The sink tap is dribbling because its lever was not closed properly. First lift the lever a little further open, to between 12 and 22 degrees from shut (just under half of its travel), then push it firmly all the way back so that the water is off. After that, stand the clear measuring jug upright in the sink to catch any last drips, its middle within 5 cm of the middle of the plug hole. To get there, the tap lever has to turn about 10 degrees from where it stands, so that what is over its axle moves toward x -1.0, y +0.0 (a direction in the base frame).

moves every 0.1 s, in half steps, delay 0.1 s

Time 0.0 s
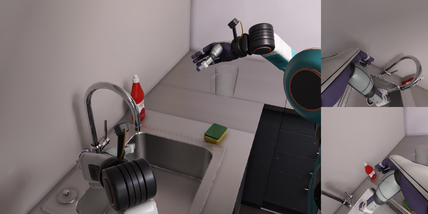C533 R532599474416554489495512599093t515490622i521603619m504605623r487605619l472601598e630619487 L469612379516540590597478492093t515510622i521397619m504395623r487394619l472399598e511655293

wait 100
Rr500499500
Ri501500500m501500500r500485503l500495503
Ri502500500r500456498l502473507
Rm502500500r503435474l506447497
Rr504444459l509441476
Ri501500500r503471466l507460470
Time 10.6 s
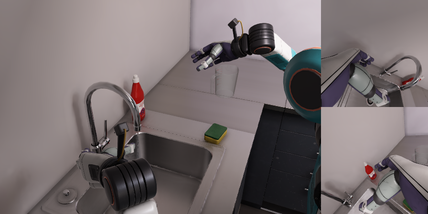C533 R532599474416554489495512599093t515490622i523603619m506605623r490540600l477551598e630619487 L469612379516540590597478492093t515510622i521397619m504395623r487394619l472399598e511655293

Rr502491479l504483476
Rr500498493l502496491
Rr500499495
Rl501499498
Rl501499496
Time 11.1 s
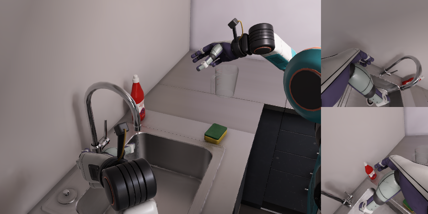C533 R532599474416554489495512599093t515490622i524603619m506605623r491532579l480534575e630619487 L469612379516540590597478492093t515510622i521397619m504395623r487394619l472399598e511655293

Rl502499497
R494502499504496498500t500504500i500497501m500497500l502499497
R484510501510490497500t500507500i500494502m500493500
R466518501516484495500t500510500i500491503m500490500l501500499
R446528499521478494500t500511500i500492502m500489500 L502498498
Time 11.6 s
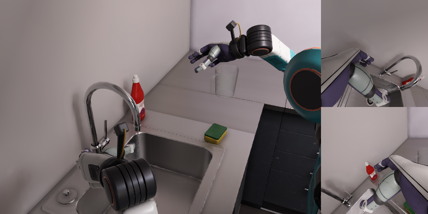C533 R528601474419557487488505599086t515497622i524598621m506599623r491532579l481532571e629620487 L469612379516540590597478492093t515510622i521397619m504395623r487394619l472399598e511655293

R434534500523474494500t500511500i500491502m500489500
R434536500525474494500t500511500i500491501m500489500
R436534501525476494500t500510500i500490501m500489500
R438532501525476494500t500507500i500489500m500489500
R438532499525474494500t500506500i500489500m500489500
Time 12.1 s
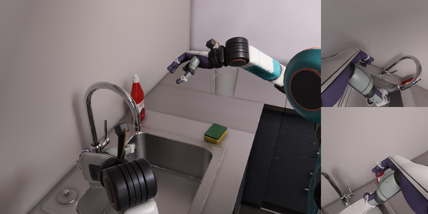C533 R510611474426565483465485592055t515512622i524583623m506582623r491532579l481532571e619628486 L469612379516540590597478492093t515510622i521397619m504395623r487394619l472399598e511655293

R438534499525474492500t500505500i500495500m500495500 L500500500
R438534499525474492500t500506500i500496500m500496500
R436536501525474494500t500501500i500499500m500499500
R436538501525476494500t500503499i499494500m500494499r500499498l501500499
R436536499525476494500t500497500i500499500m500499500r500499499l501500500
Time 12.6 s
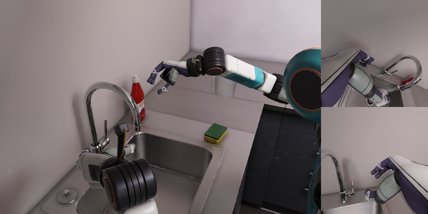C533 R493621474436575482442468575041t515518622i524575623m506574623r491532578l481532570e609633484 L469612379516540590597478493093t515510622i521397619m504395623r487394619l472399598e511655293

R436534499525476494500t500501500i500499500
R436534499525474494500t500502500i500499500m500501500e458500493
R438532499525474494500t501514497i500493499m500495498r500499497l501500499
R440528501525476494500t500501500i501500500m500501500r501500500l500501501
R440528501523476494500t499499500i500502500
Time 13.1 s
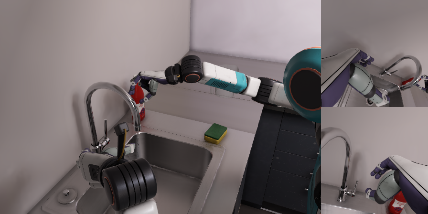C533 R475631474445582486424458550030t516526621i524570623m506571622r491531577l482532569e596633482 L469612379516540590597478493093t515510622i521397619m504395623r487394619l472399598e511654292

R440526499523476494500r500500501
R440526499525474492500
R440528499525474492500l501500500
R440530497525476494500
R440534495525478494500
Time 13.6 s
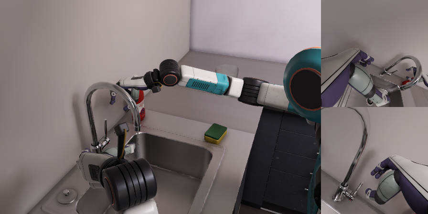C533 R459640474454588493413456520038t515521622i523574623m506574623r491531578l482533571e581630477 L469612379516540590597478493093t515510622i521397619m504395623r487394619l472399598e511655293

R446534493520480496500
R460532493514486497500
R476522494508494499500
R490508497502498500500
R500500500
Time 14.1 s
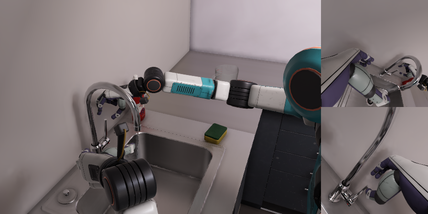C533 R449647473457590498410457505038t515521622i523574623m506574623r491531578l482533571e572629472 L469612379516540590597478492093t515510622i521397619m504395623r487394619l472399598e511655293

hold
hold
hold
hold
R502498500
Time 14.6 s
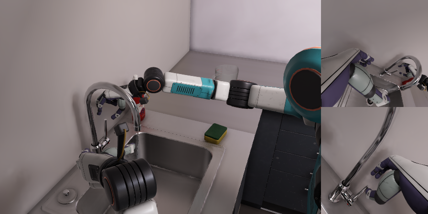C533 R449647473456590498410457506038t515521622i523574623m506574623r491531578l482533571e572629472 L469612379516540590597478492093t515510622i521397619m504395623r487394619l472399598e511655292

hold
hold
hold
hold
hold
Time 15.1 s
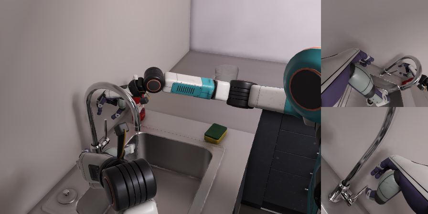C533 R449647473456590498410457506038t515521622i523574623m506574623r491531578l482533571e572629472 L469612379516540590597478492093t515510622i521397619m504395623r487394619l472399598e511655292

hold
hold
hold
hold
hold
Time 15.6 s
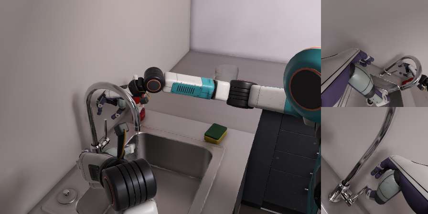C533 R449647473456590498410457506038t515521622i523574623m506574623r491531578l482533571e572629472 L469612379516540590597478492093t515510622i521397619m504395623r487394619l472399598e511655293

hold
hold
hold
hold
hold
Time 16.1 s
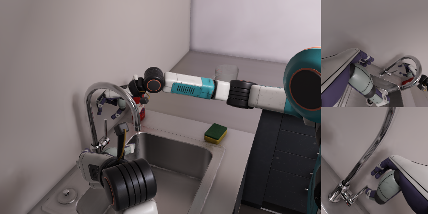C533 R449647473456590498410457506038t515521622i523574623m506574623r491531578l482533571e572629472 L469612379516540590597478492093t515510622i521397619m504395623r487394619l472399598e511655293

hold
hold
hold
hold
hold
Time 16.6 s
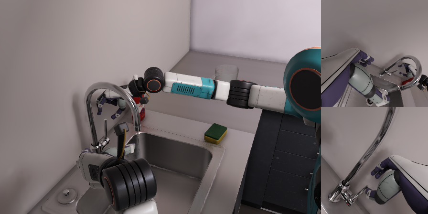C533 R449647473456590498410457506038t515521622i523574623m506574623r491531578l482533571e572629472 L469612379516540590597478492093t515510622i521397619m504395623r487394619l472399598e511655293

hold
hold
hold
hold
hold
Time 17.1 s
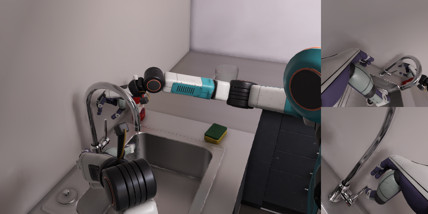C533 R449647473456590498410457506038t515521622i523574623m506574623r491531578l482533571e572629472 L469612379516540590597478492093t515510622i521397619m504395623r487394619l472399598e511655293

hold
R498510500
R494522501t500501500i500499500m500498500
R492532501t500504500i500496500m500495500
R494534501
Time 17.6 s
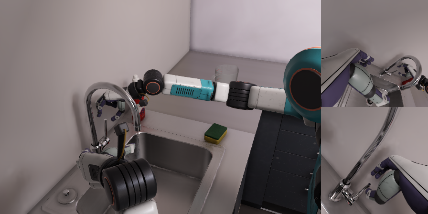C533 R448651473456590498410457506035t515522622i523573623m506572623r491531578l482533571e571631471 L469612379516540590597478492093t515510622i521397619m504395623r487394619l472399598e511655292

R496532502t500504500i500495500m500496500
R498526502t500501500i500499500m501500500
R500514500t501504500i500498500m500498500r500500498l501500499
Rt500500501m500499500r500500499l501500500
Rt500499500i500499500m500499500
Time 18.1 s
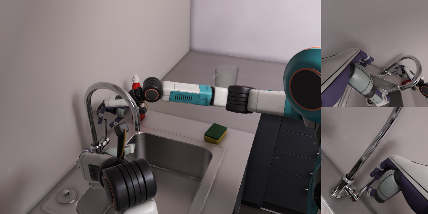C533 R447656473456590498410457506027t515527622i523568623m506568623r491531578l482532570e571633470 L469612379516540590597478492093t515510622i521397619m504395623r487394619l472399598e511654292

Rt500505499i500497500m500497499r500500499l500500499
Rt500502500i500499500m500499500r499500500l500500501
Rt500504500i500496500m500496500r499500500
Rt500503501i500495500m500496501r500500501
Rt500504500m500496500
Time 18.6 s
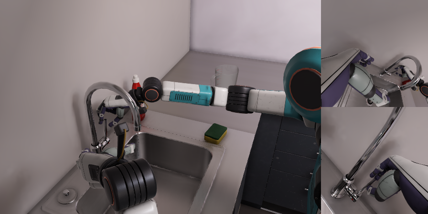C533 R447656473456590498410457506020t515530622i523564623m506564623r491531578l481532570e571633470 L469612379516540590597478492093t515510622i521397619m504395623r487394619l472399598e511655292

Rt500504500i500495499m500495500
Rt500505500i500496499m500495500r500500499
Ri500496499m500495500
R502500500t500504500i500501500m500495500
Rt500504500i500505501m500495500
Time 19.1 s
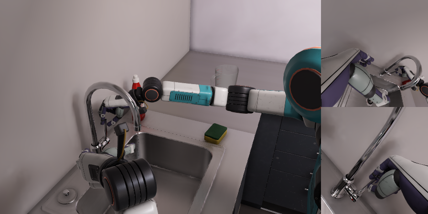C533 R447656473456590498410457506008t515535622i524559622m506558623r491531578l482532571e571633470 L469612379516540590597478492093t515510622i521397619m504395623r487394619l472399598e511655292

Rt500505500m500499500
Rt500504498i500501500m500497498l501500500
Rt500509496i499496499m500495497r500499496l501500497
Rt501513494i499493499m499491496l502499496
Rr500499496
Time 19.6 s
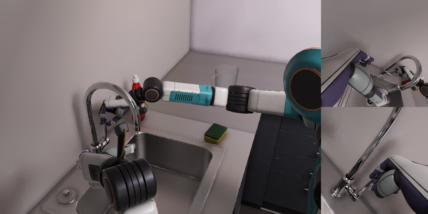C533 R448657473457590498410457506005t516538621i523561622m506556623r491531576l482532568e571633470 L469612379516540590597478492093t515510622i521397619m504395623r487394619l472399598e511655293

Rt501511496m499493497r500499496l502500496
Rt500508497i500496499m500497498r500499496l501499496
Rm500498499r500499496l501499496
Rr500499496l501499496
Rr500499496l501500496
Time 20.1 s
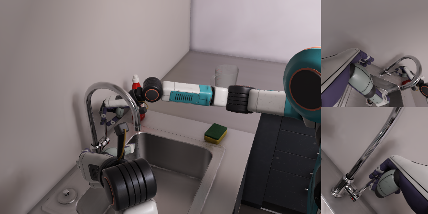C533 R448657473457590498410457506004t516538621i524561623m506554622r492529571l483530562e571633470 L469612379516540590597478492093t515510622i521397619m504395623r487394619l472399598e511655293

Rr500499496
Rr500499496l500500498
R498496498r500500496l500500498
hold
hold
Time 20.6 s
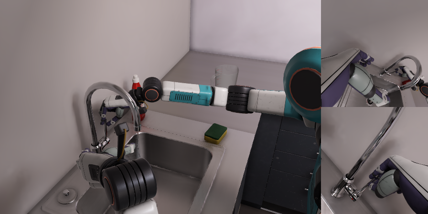C533 R447657473457590498410457506004t516538622i524560622m505554622r492528566l483530557e571633470 L469612379516540590597478492093t515510622i521397619m504395623r487394619l472399598e511655293

Rt500512496i499496499m500497499r500500497
Rt500513495i499495499
Rt501514494m500496498l501501500
R500498498r500501498
R504498494
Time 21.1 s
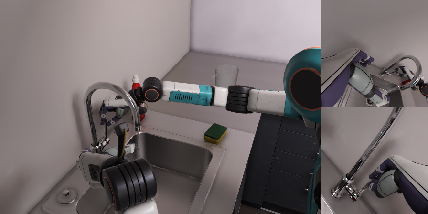C533 R447657473457590498410457506003t515538621i524560622m505554622r492528564l483531556e571633470 L469612379516540590597478492093t515510622i521397619m504395623r487394619l472399598e511655292

R511500491
R517500489t501514495i498493498m500494498l500500501
R519502488t501512496i498492498e519502512
R517504487
R517504487t501509496m500491496
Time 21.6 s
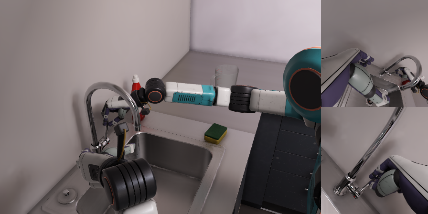C533 R451657472456590499410456506001t515542621i524560622m505556624r492529564l483531557e575634472 L469612380516540590597478492093t515510622i521397619m504395623r487394619l472399598e511655293

R513504491
hold
hold
hold
hold
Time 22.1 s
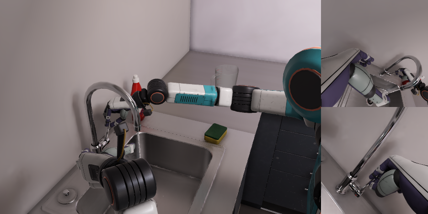C533 R452657471456590499410456506001t515541621i524559622m505556623r492529564l483531557e576634472 L469612379516540590597478492093t515510622i521397619m504395623r487394619l472399598e511655293

hold
hold
R496498498
R488496503
R481494506
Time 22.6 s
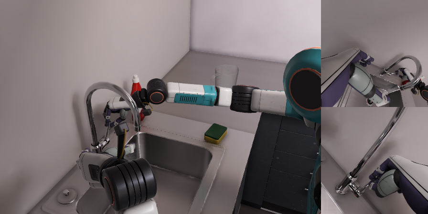C533 R451657472457590499410457506002t515538621i523557622m505553622r492529564l483531557e574634472 L469612379516540590597478492093t515510622i521397619m504395623r487394619l472399598e511655293

R475494510
R473496510t501514495i499497499m501496498
R475498510
R475500510
R473502508t499515495m500498499
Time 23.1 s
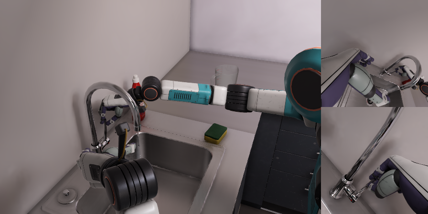C533 R446656474457590498410457506003t516537622i523559622m506552622r492529564l483531557e569631469 L470611379516540590597478492093t515510622i521397619m504395623r487394619l472399598e511655293

R482504504
R490504501
Rt501518493m499495497
hold
Rt501514495i500497499m500497498
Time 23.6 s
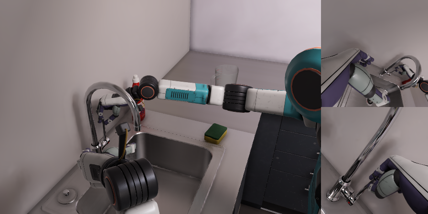C533 R444656475457590498410457506004t516535622i523558622m506550621r492529564l483531557e567631468 L470611379516540590597478492093t515510622i521397619m504395623r487394619l472399598e511655293

Rt500505499i500499500m501500500r500500499
Rt500499500i500501500m501501501r500500501l500500501
Rm500502501r499500500l499500500
Ri500502500r500500499l500500499
Rt501502499m500503500r500500499l501500500
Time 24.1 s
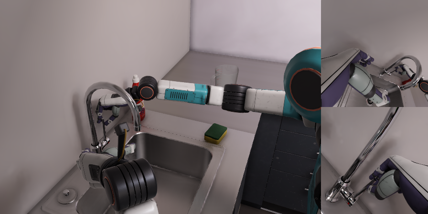C533 R443656475457590498410457506011t515530623i523559622m506552622r492529565l482531556e567631468 L469612379516540590597478492093t515510622i521397619m504395623r487394619l472399598e511655293

Rt501501499i500503501m500504500l501500500
Rt501498499i500507501m500510501r500500503l500499504
Rt501497499i500509501m500512501l500500505
Rt501497499i500505500m500510501r499501509l500501509
Rm500506500l500501505
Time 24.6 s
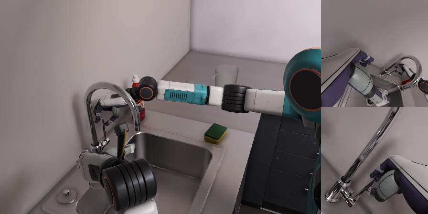C533 R443656475456590498410457506024t516526622i523567623m506564623r492529569l482531561e567631467 L469612379516540590597478492093t515510622i521397619m504395623r487394619l472399598e511655293

Rt500500499r499501504l500500506
R502496502t499500500i501501500m500502500r500501503l500500505
R509484507500502500500t499497500i501505500m500505500r500501503l500501506
R523470516500506500500t499493501i500508500m500508500r500501503
R547464532500512500500t500492500i500509500m500509500r500501502
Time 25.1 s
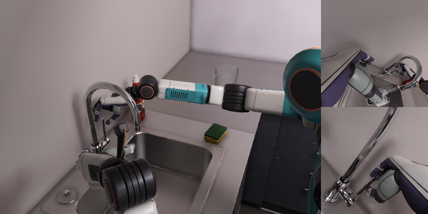C533 R445653477456590499410457507033t515523622i524571623m506571623r491531577l482532569e569630469 L469612379516540590597478492093t515510622i521397619m504395623r487394619l472399598e511655293

R571466544500518500500t500494500
R586476551500524498500 L502498500
R594488552500526498500
R596496552500524498500e589498538
R596502552500524498500
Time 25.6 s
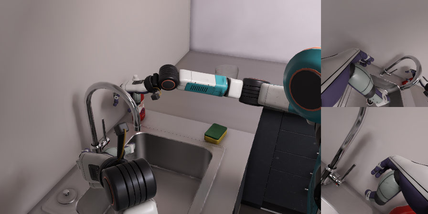C533 R468648491458590509414457526044t515518622i524577623m506577623r492532578l482532570e590631481 L469612379516540590597478492093t515510622i521397619m504395623r487394619l472399598e511655293

R596506554498524498500
R594508554498524498500
R594506554500524498500
R594504554500524498500
R594502556500524498500
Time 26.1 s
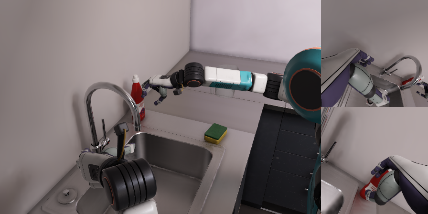C533 R494649506462591518421458546044t515518622i524577623m506577623r492532578l482532570e614629486 L469612379516540590597478492093t515510622i521397619m504395623r487394619l472399598e511655293

R591500558500524498500
R591496560500524498500
R589492562498524498500
R589488564500524498500
R587488563500524498500
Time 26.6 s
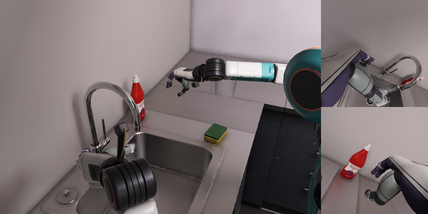C533 R519648523468591526433459562044t515518622i524577623m506577623r492532578l482532570e633618487 L469612379516540590597478492093t515510622i521397619m504395623r487394619l472399598e511655293

R587492563500524498500
R587496563500524498500
R589498564500526498500
R591498562500526498500
R591498562500524498500
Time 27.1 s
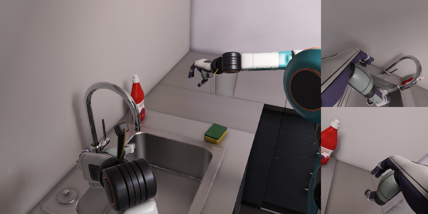C533 R543647541476592532449460576044t515518622i524577623m506577623r492532578l482532570e647603485 L469612379516540590597478492093t515510622i521397619m504395623r487394619l472399598e511655293

R589496562498524498500
R589492562498524498500e527464486
R589488562500522498500
R589486562500522498500
R589488562500522498500
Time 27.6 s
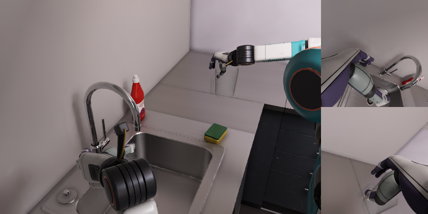C533 R568645559485592536466461586044t515518622i524577623m506577623r492532578l482532570e654592481 L469612379516540590597478492093t515510622i521397619m504395623r487394619l472399598e511654293

R585490559500522498500
R578496555500522498500
R559506541500520500500
R536514525500514500500
R515512511502508498500
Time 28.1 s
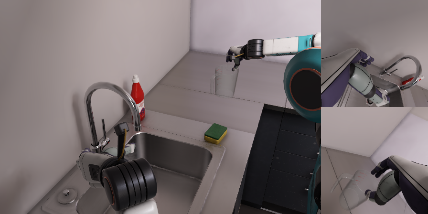C533 R586645572492592538482461591044t515518622i524577623m506577623r492532578l482532570e656590480 L469612379516540590597478492093t515510622i521397619m504395623r487394619l472399598e511654293

hold
R500500500
hold
R500500500
R500512500
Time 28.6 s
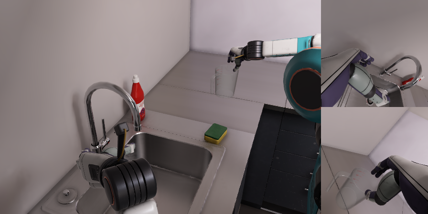C533 R587646572493592539483461590044t515518622i524577623m506577623r492532578l482532570e656591480 L469612379516540590597478492093t515510622i521397619m504395623r487394619l472399598e511654293

R500528502t500502500i500498500m500498500
R500542504t500505500i500495500m500495500
R499550506m500495500
R500552504t500504500i500495500m500495500
R500548500t500504500i500495500m500495500
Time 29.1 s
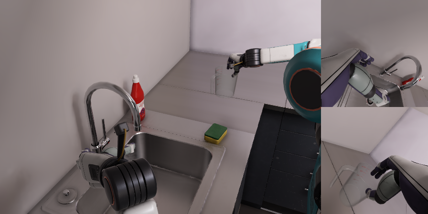C533 R586657574493592539483461590035t515522622i524572623m506572623r492532578l482532570e653595482 L469612379516540590597478492093t515510622i521397619m504395623r487394619l472399598e511654293

R500540500i500495500m500495500
R502532500t500503500
R500518498t500504500
R500506498t500504499i500498499m500498499r500499499
Rt500500501i500499500m499500500r500499500
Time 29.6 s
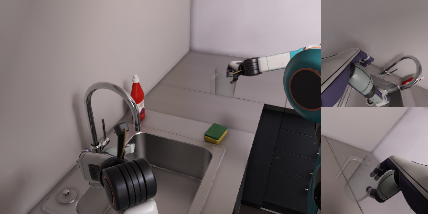C533 R586665573493592539483461590024t515527622i524567623m506567623r492532578l482532570e652598482 L469612379516540590597478492093t515510622i521397619m504395623r487394619l472399598e511654293

Rt500502500i500499500m500498500
Rt500503501i500498501m500496501
Rt500505500i500496500
Rt500505500i500495500m500495500
Rt500505500i500494499m500494500r500500499
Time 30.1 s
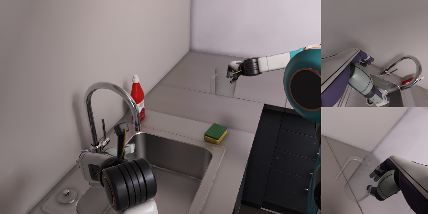C533 R586665573493592539483461590016t515532622i524563623m506562623r492531578l482532570e652598482 L469612379516540590597478492093t515510622i521397619m504395623r487394619l472399598e511654293

Rt500505500m500494500
Rt500504500i500501500m500495500
Rt500504500m500494500
Rm500494500
Rt500504498i500496499m500498499
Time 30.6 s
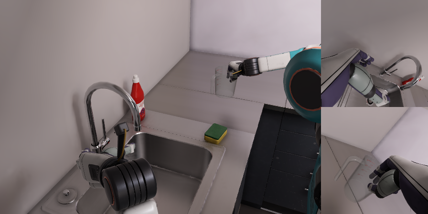C533 R586665573493592539483461590007t515536623i524562623m506555624r492531578l482532570e652598482 L469612379516540590597478492093t515510622i521397619m504395623r487394619l472399598e511654293

Rt501509496i499493498m500497497r500499496l501500497
Rt501511495i499493498m499496496l502499496
Rm499495497r500499496
Rr500499496l502499496
Ri500498500r500499496l501499496
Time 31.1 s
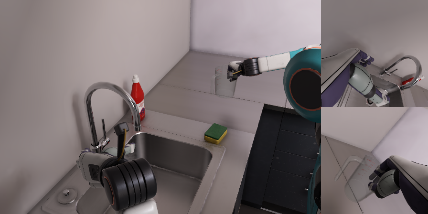C533 R586665573493592539483461590002t515539621i523557621m506555622r492530574l483531565e652598483 L469612379516540590597478492093t515510622i521397619m504395623r487394619l472399598e511654293

Rm500494497r500499496l501499496
Rr500499496l501499496
R500496500500500500500i499496499r500499496
R500486500r500499496
R500472498r500499496l500501499
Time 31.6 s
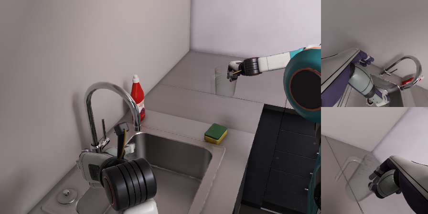C533 R586664574493592538483461591003t515538621i523557622m506554622r492528569l484529560e652598482 L469612379516540590597478492093t515510622i521397619m504395623r487394619l472399598e511654293

R501460494500500500500
R499452490
R497458488498500500500t502511496m499494497r500500497l500501499
R497470486
R499484490i500497499l500501499
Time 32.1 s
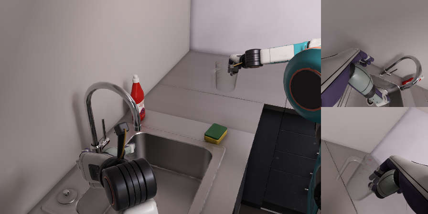C533 R586654571493593537483462591002t515538621i523557622m506554622r492528566l483531557e654593481 L469612379516540590597478492093t515510622i521397619m504395623r487394619l472399598e511654293

Rt502512496r500501498
R500498500
hold
R498498496
R494496481500496500500
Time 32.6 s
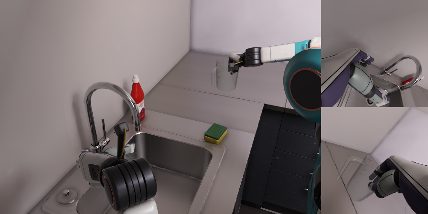C533 R586653570493593537483462591002t515539621i524557622m506554622r492528565l483531557e655593481 L469612379516540590597478492093t515510622i521397619m504395623r487394619l472399598e511654293

R487494465500492500500
R471486443500486500500
R454480428500482500500
R445480419500478500500
R439484417500476500500
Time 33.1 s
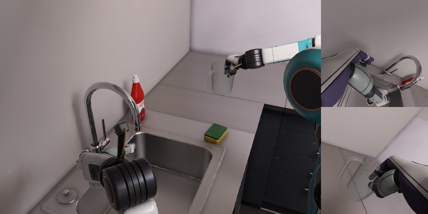C533 R576650554488593535470463588002t515539621i524557622m506554622r492529565l483531557e658587478 L469612379516540590597478492093t515510622i521397619m504395623r487394619l472399598e511654293

R437486416500476500500
R437490414500476502500
R437494414500474502500
R437496414500474500500
R439500413500476500500t500510496i499496499r499500498
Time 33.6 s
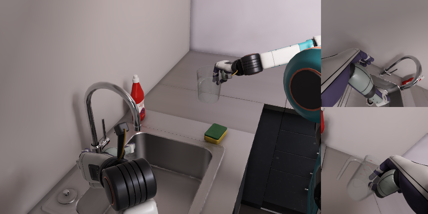C533 R558648531480593532451463579002t515539621i524557622m506554622r492529565l483531557e657588478 L469612379516540590597478492093t515510622i521397619m504395623r487394619l472399598e511654293

R441504411500478500500
R441504411500476500500
R441504413500476502500
R443506413500476502500
R443508411500476500500
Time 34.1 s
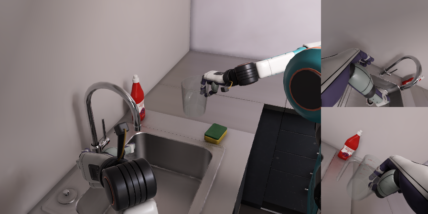C533 R542650506474593527435463566002t515539621i523556622m506554622r492528564l483531556e652596482 L469612379516540590597478492093t515510622i521397619m504395623r487394619l472399598e511654293

R443506411500478500500
R443506411500478502500
R443506411500476502500
R443506409500476500500
R443502409500478500500
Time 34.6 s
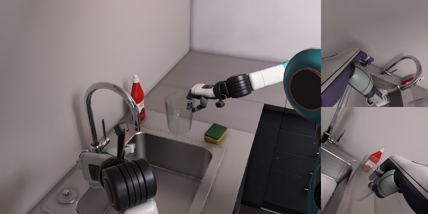C533 R526652481469593520422463550002t515539621i523556622m506554622r492528564l483531556e640614486 L469612379516540590597478492093t515510622i521397619m504395623r487394619l472399598e511654293

R445504411500478502500
R449520415500476502500
R452540422500476500500
R454560432500478500500e449558488
R455572440500478502500
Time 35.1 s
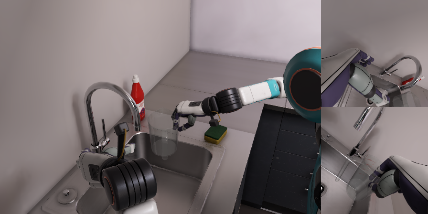C533 R512661459465593513413463533002t515539621i523556621m506554622r492528564l483531556e623632485 L469612379516540590597478492093t515510622i521397619m504395623r487394619l472399598e511654293

R456576446500478502500
R458580446500478502500
R460582450500478502500t502511496m500494498
R464584455500480500500
R471578461500484500500
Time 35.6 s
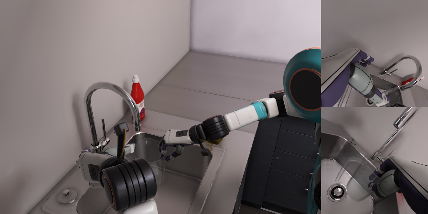C533 R501683445463593506408463514002t515538621i523556621m506555623r492528564l483531556e614647478 L469612379516540590597478493093t515510622i521397619m504395623r487394619l472399598e511654293

R478570470500486502500e480532478
R484556479500490502500e485522485
R489546487500492500500
R495534492
R498526496500498502500
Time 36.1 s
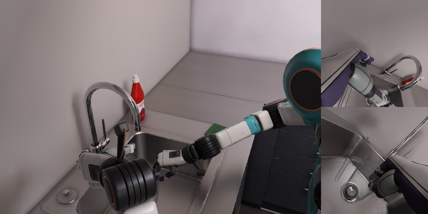C533 R496699439463593503407463506002t515538622i523556621m506554623r492528564l483531556e610653474 L469612379516540590597478492093t515510622i521397619m504395623r487394619l472399598e511655293

R498522496500498502500
R498520498500498500500
R500516498500498500500
R500516500
hold
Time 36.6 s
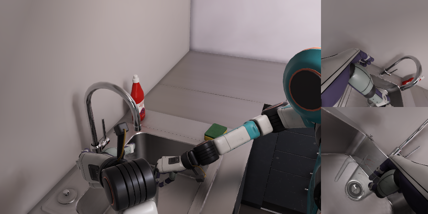C533 R496705439463593502407463504002t515538622i523556621m506554623r492528564l483531556e610656472 L469612379516540590597478492093t515510622i521397619m504395623r487394619l472399598e511655293

hold
R502500500
hold
Rt501508497i500498499m500495497
R500500500t500503499i500499500m500498499r500500499
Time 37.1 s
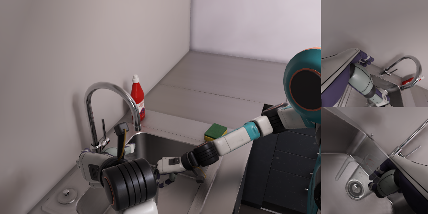C533 R496705439463593502407463505002t515538621i523556621m506554623r492528564l483531556e610656472 L469612379516540590597478492093t515510622i521397619m504395623r487394619l472399598e511655293

Rt500499500i500501500m500501500r500500501
Rr499500500
Rt500499500i500501500m500501500r500500499
Rt500499500i500501500m500501500r500500499
Rt500497500i500503501m500503500
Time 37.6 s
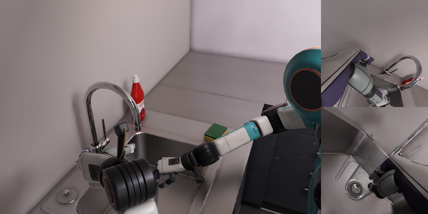C533 R496705439463593502407463505006t515537622i524558622m506556623r492528565l483531557e610656472 L469612379516540590597478492093t515510622i521397619m504395623r487394619l472399598e511655293

Rt500493500i500507501m500508500r500500503l500499504
Rt500493500i500510501m500509500l500500504
Ri500510500r500502508l500500509
Ri500504500r500501506l500500505
Ri500499499l500501508
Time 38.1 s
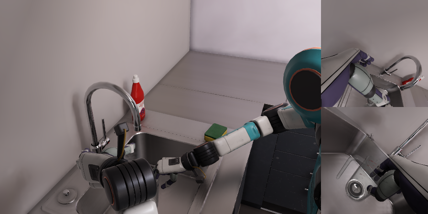C533 R496705439463593502407463505023t515529622i524569623m506566623r492529572l482531564e610656472 L469612379516540590597478492093t515510622i521397619m504395623r487394619l472399598e511655293

R500496500t500499500m500501500r499501503l500501506
R500482500t500495500i500502500m500505500r499501503l500501506
R502462500t500492500i500507500m500508500r499501503l500501502
R502438500t500490500i500510500m500510500r500501502l500501502
R504422500t500489500i500511500m500511500
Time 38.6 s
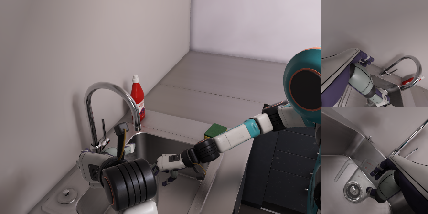C533 R496697439462593502407462505036t515522622i524574623m506573623r491531578l482532569e610653474 L469612379516540590597478492093t515510622i521397619m504395623r487394619l472399598e511655293

R514412499500498502500t500489500i500511500m500511500e506456529
R524410498500498504500t500491500i500508500m500508500e516452529
R534412497500500504500m500505500e524456526
R540416497499500506500e530460523
R534434499e527466518
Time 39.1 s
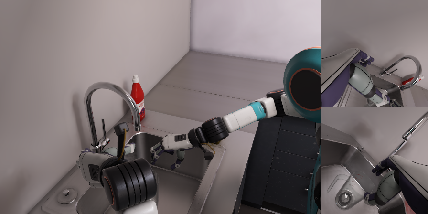C533 R503673438459591502409459504059t515510622i524585623m507585623r491531578l482532570e615641481 L469612379516540590597478492093t515510622i521397619m504395623r487394619l472399598e511655293

R522456498500500502500e517476511
R510478499e508488505
Re502496502
hold
hold
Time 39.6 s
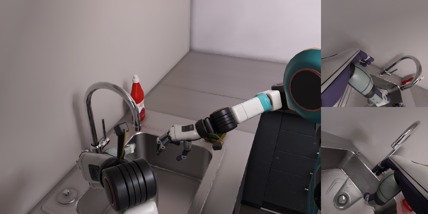C533 R506668438458591502409458504060t515510622i524585623m507585623r491531578l482532570e617638483 L469612379516540590597478492093t515510622i521397619m504395623r487394619l472399598e511655293

hold
hold
hold
hold
R500500500
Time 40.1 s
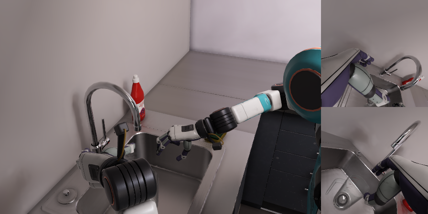C533 R506668438458591502409458504060t515510622i524585623m507585623r491531578l482532570e617638483 L469612379516540590597478492093t515510622i521397619m504395623r487394619l472399598e511655293

hold
hold
hold
hold
hold
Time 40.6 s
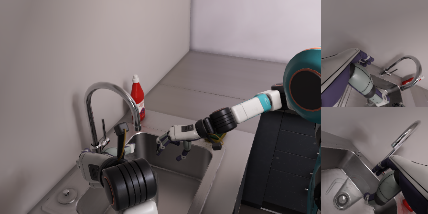C533 R506668438458591502409458504060t515510622i524585623m507585623r491531578l482532570e617638483 L469612379516540590597478492093t515510622i521397619m504395623r487394619l472399598e511655293

hold
hold
hold
hold
hold
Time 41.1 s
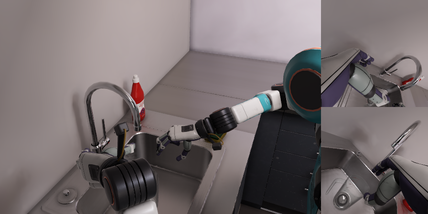C533 R506668438458591502409458504060t515510622i524585623m507585623r491531578l482532570e617638483 L469612379516540590597478492093t515510622i521397619m504395623r487394619l472399598e511655293

hold
hold
hold
hold
hold
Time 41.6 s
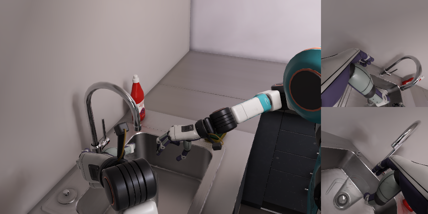C533 R506668438458591502409458504060t515510622i524585623m507585623r491531578l482532570e617638483 L469612379516540590597478492093t515510622i521397619m504395623r487394619l472399598e511655293

done
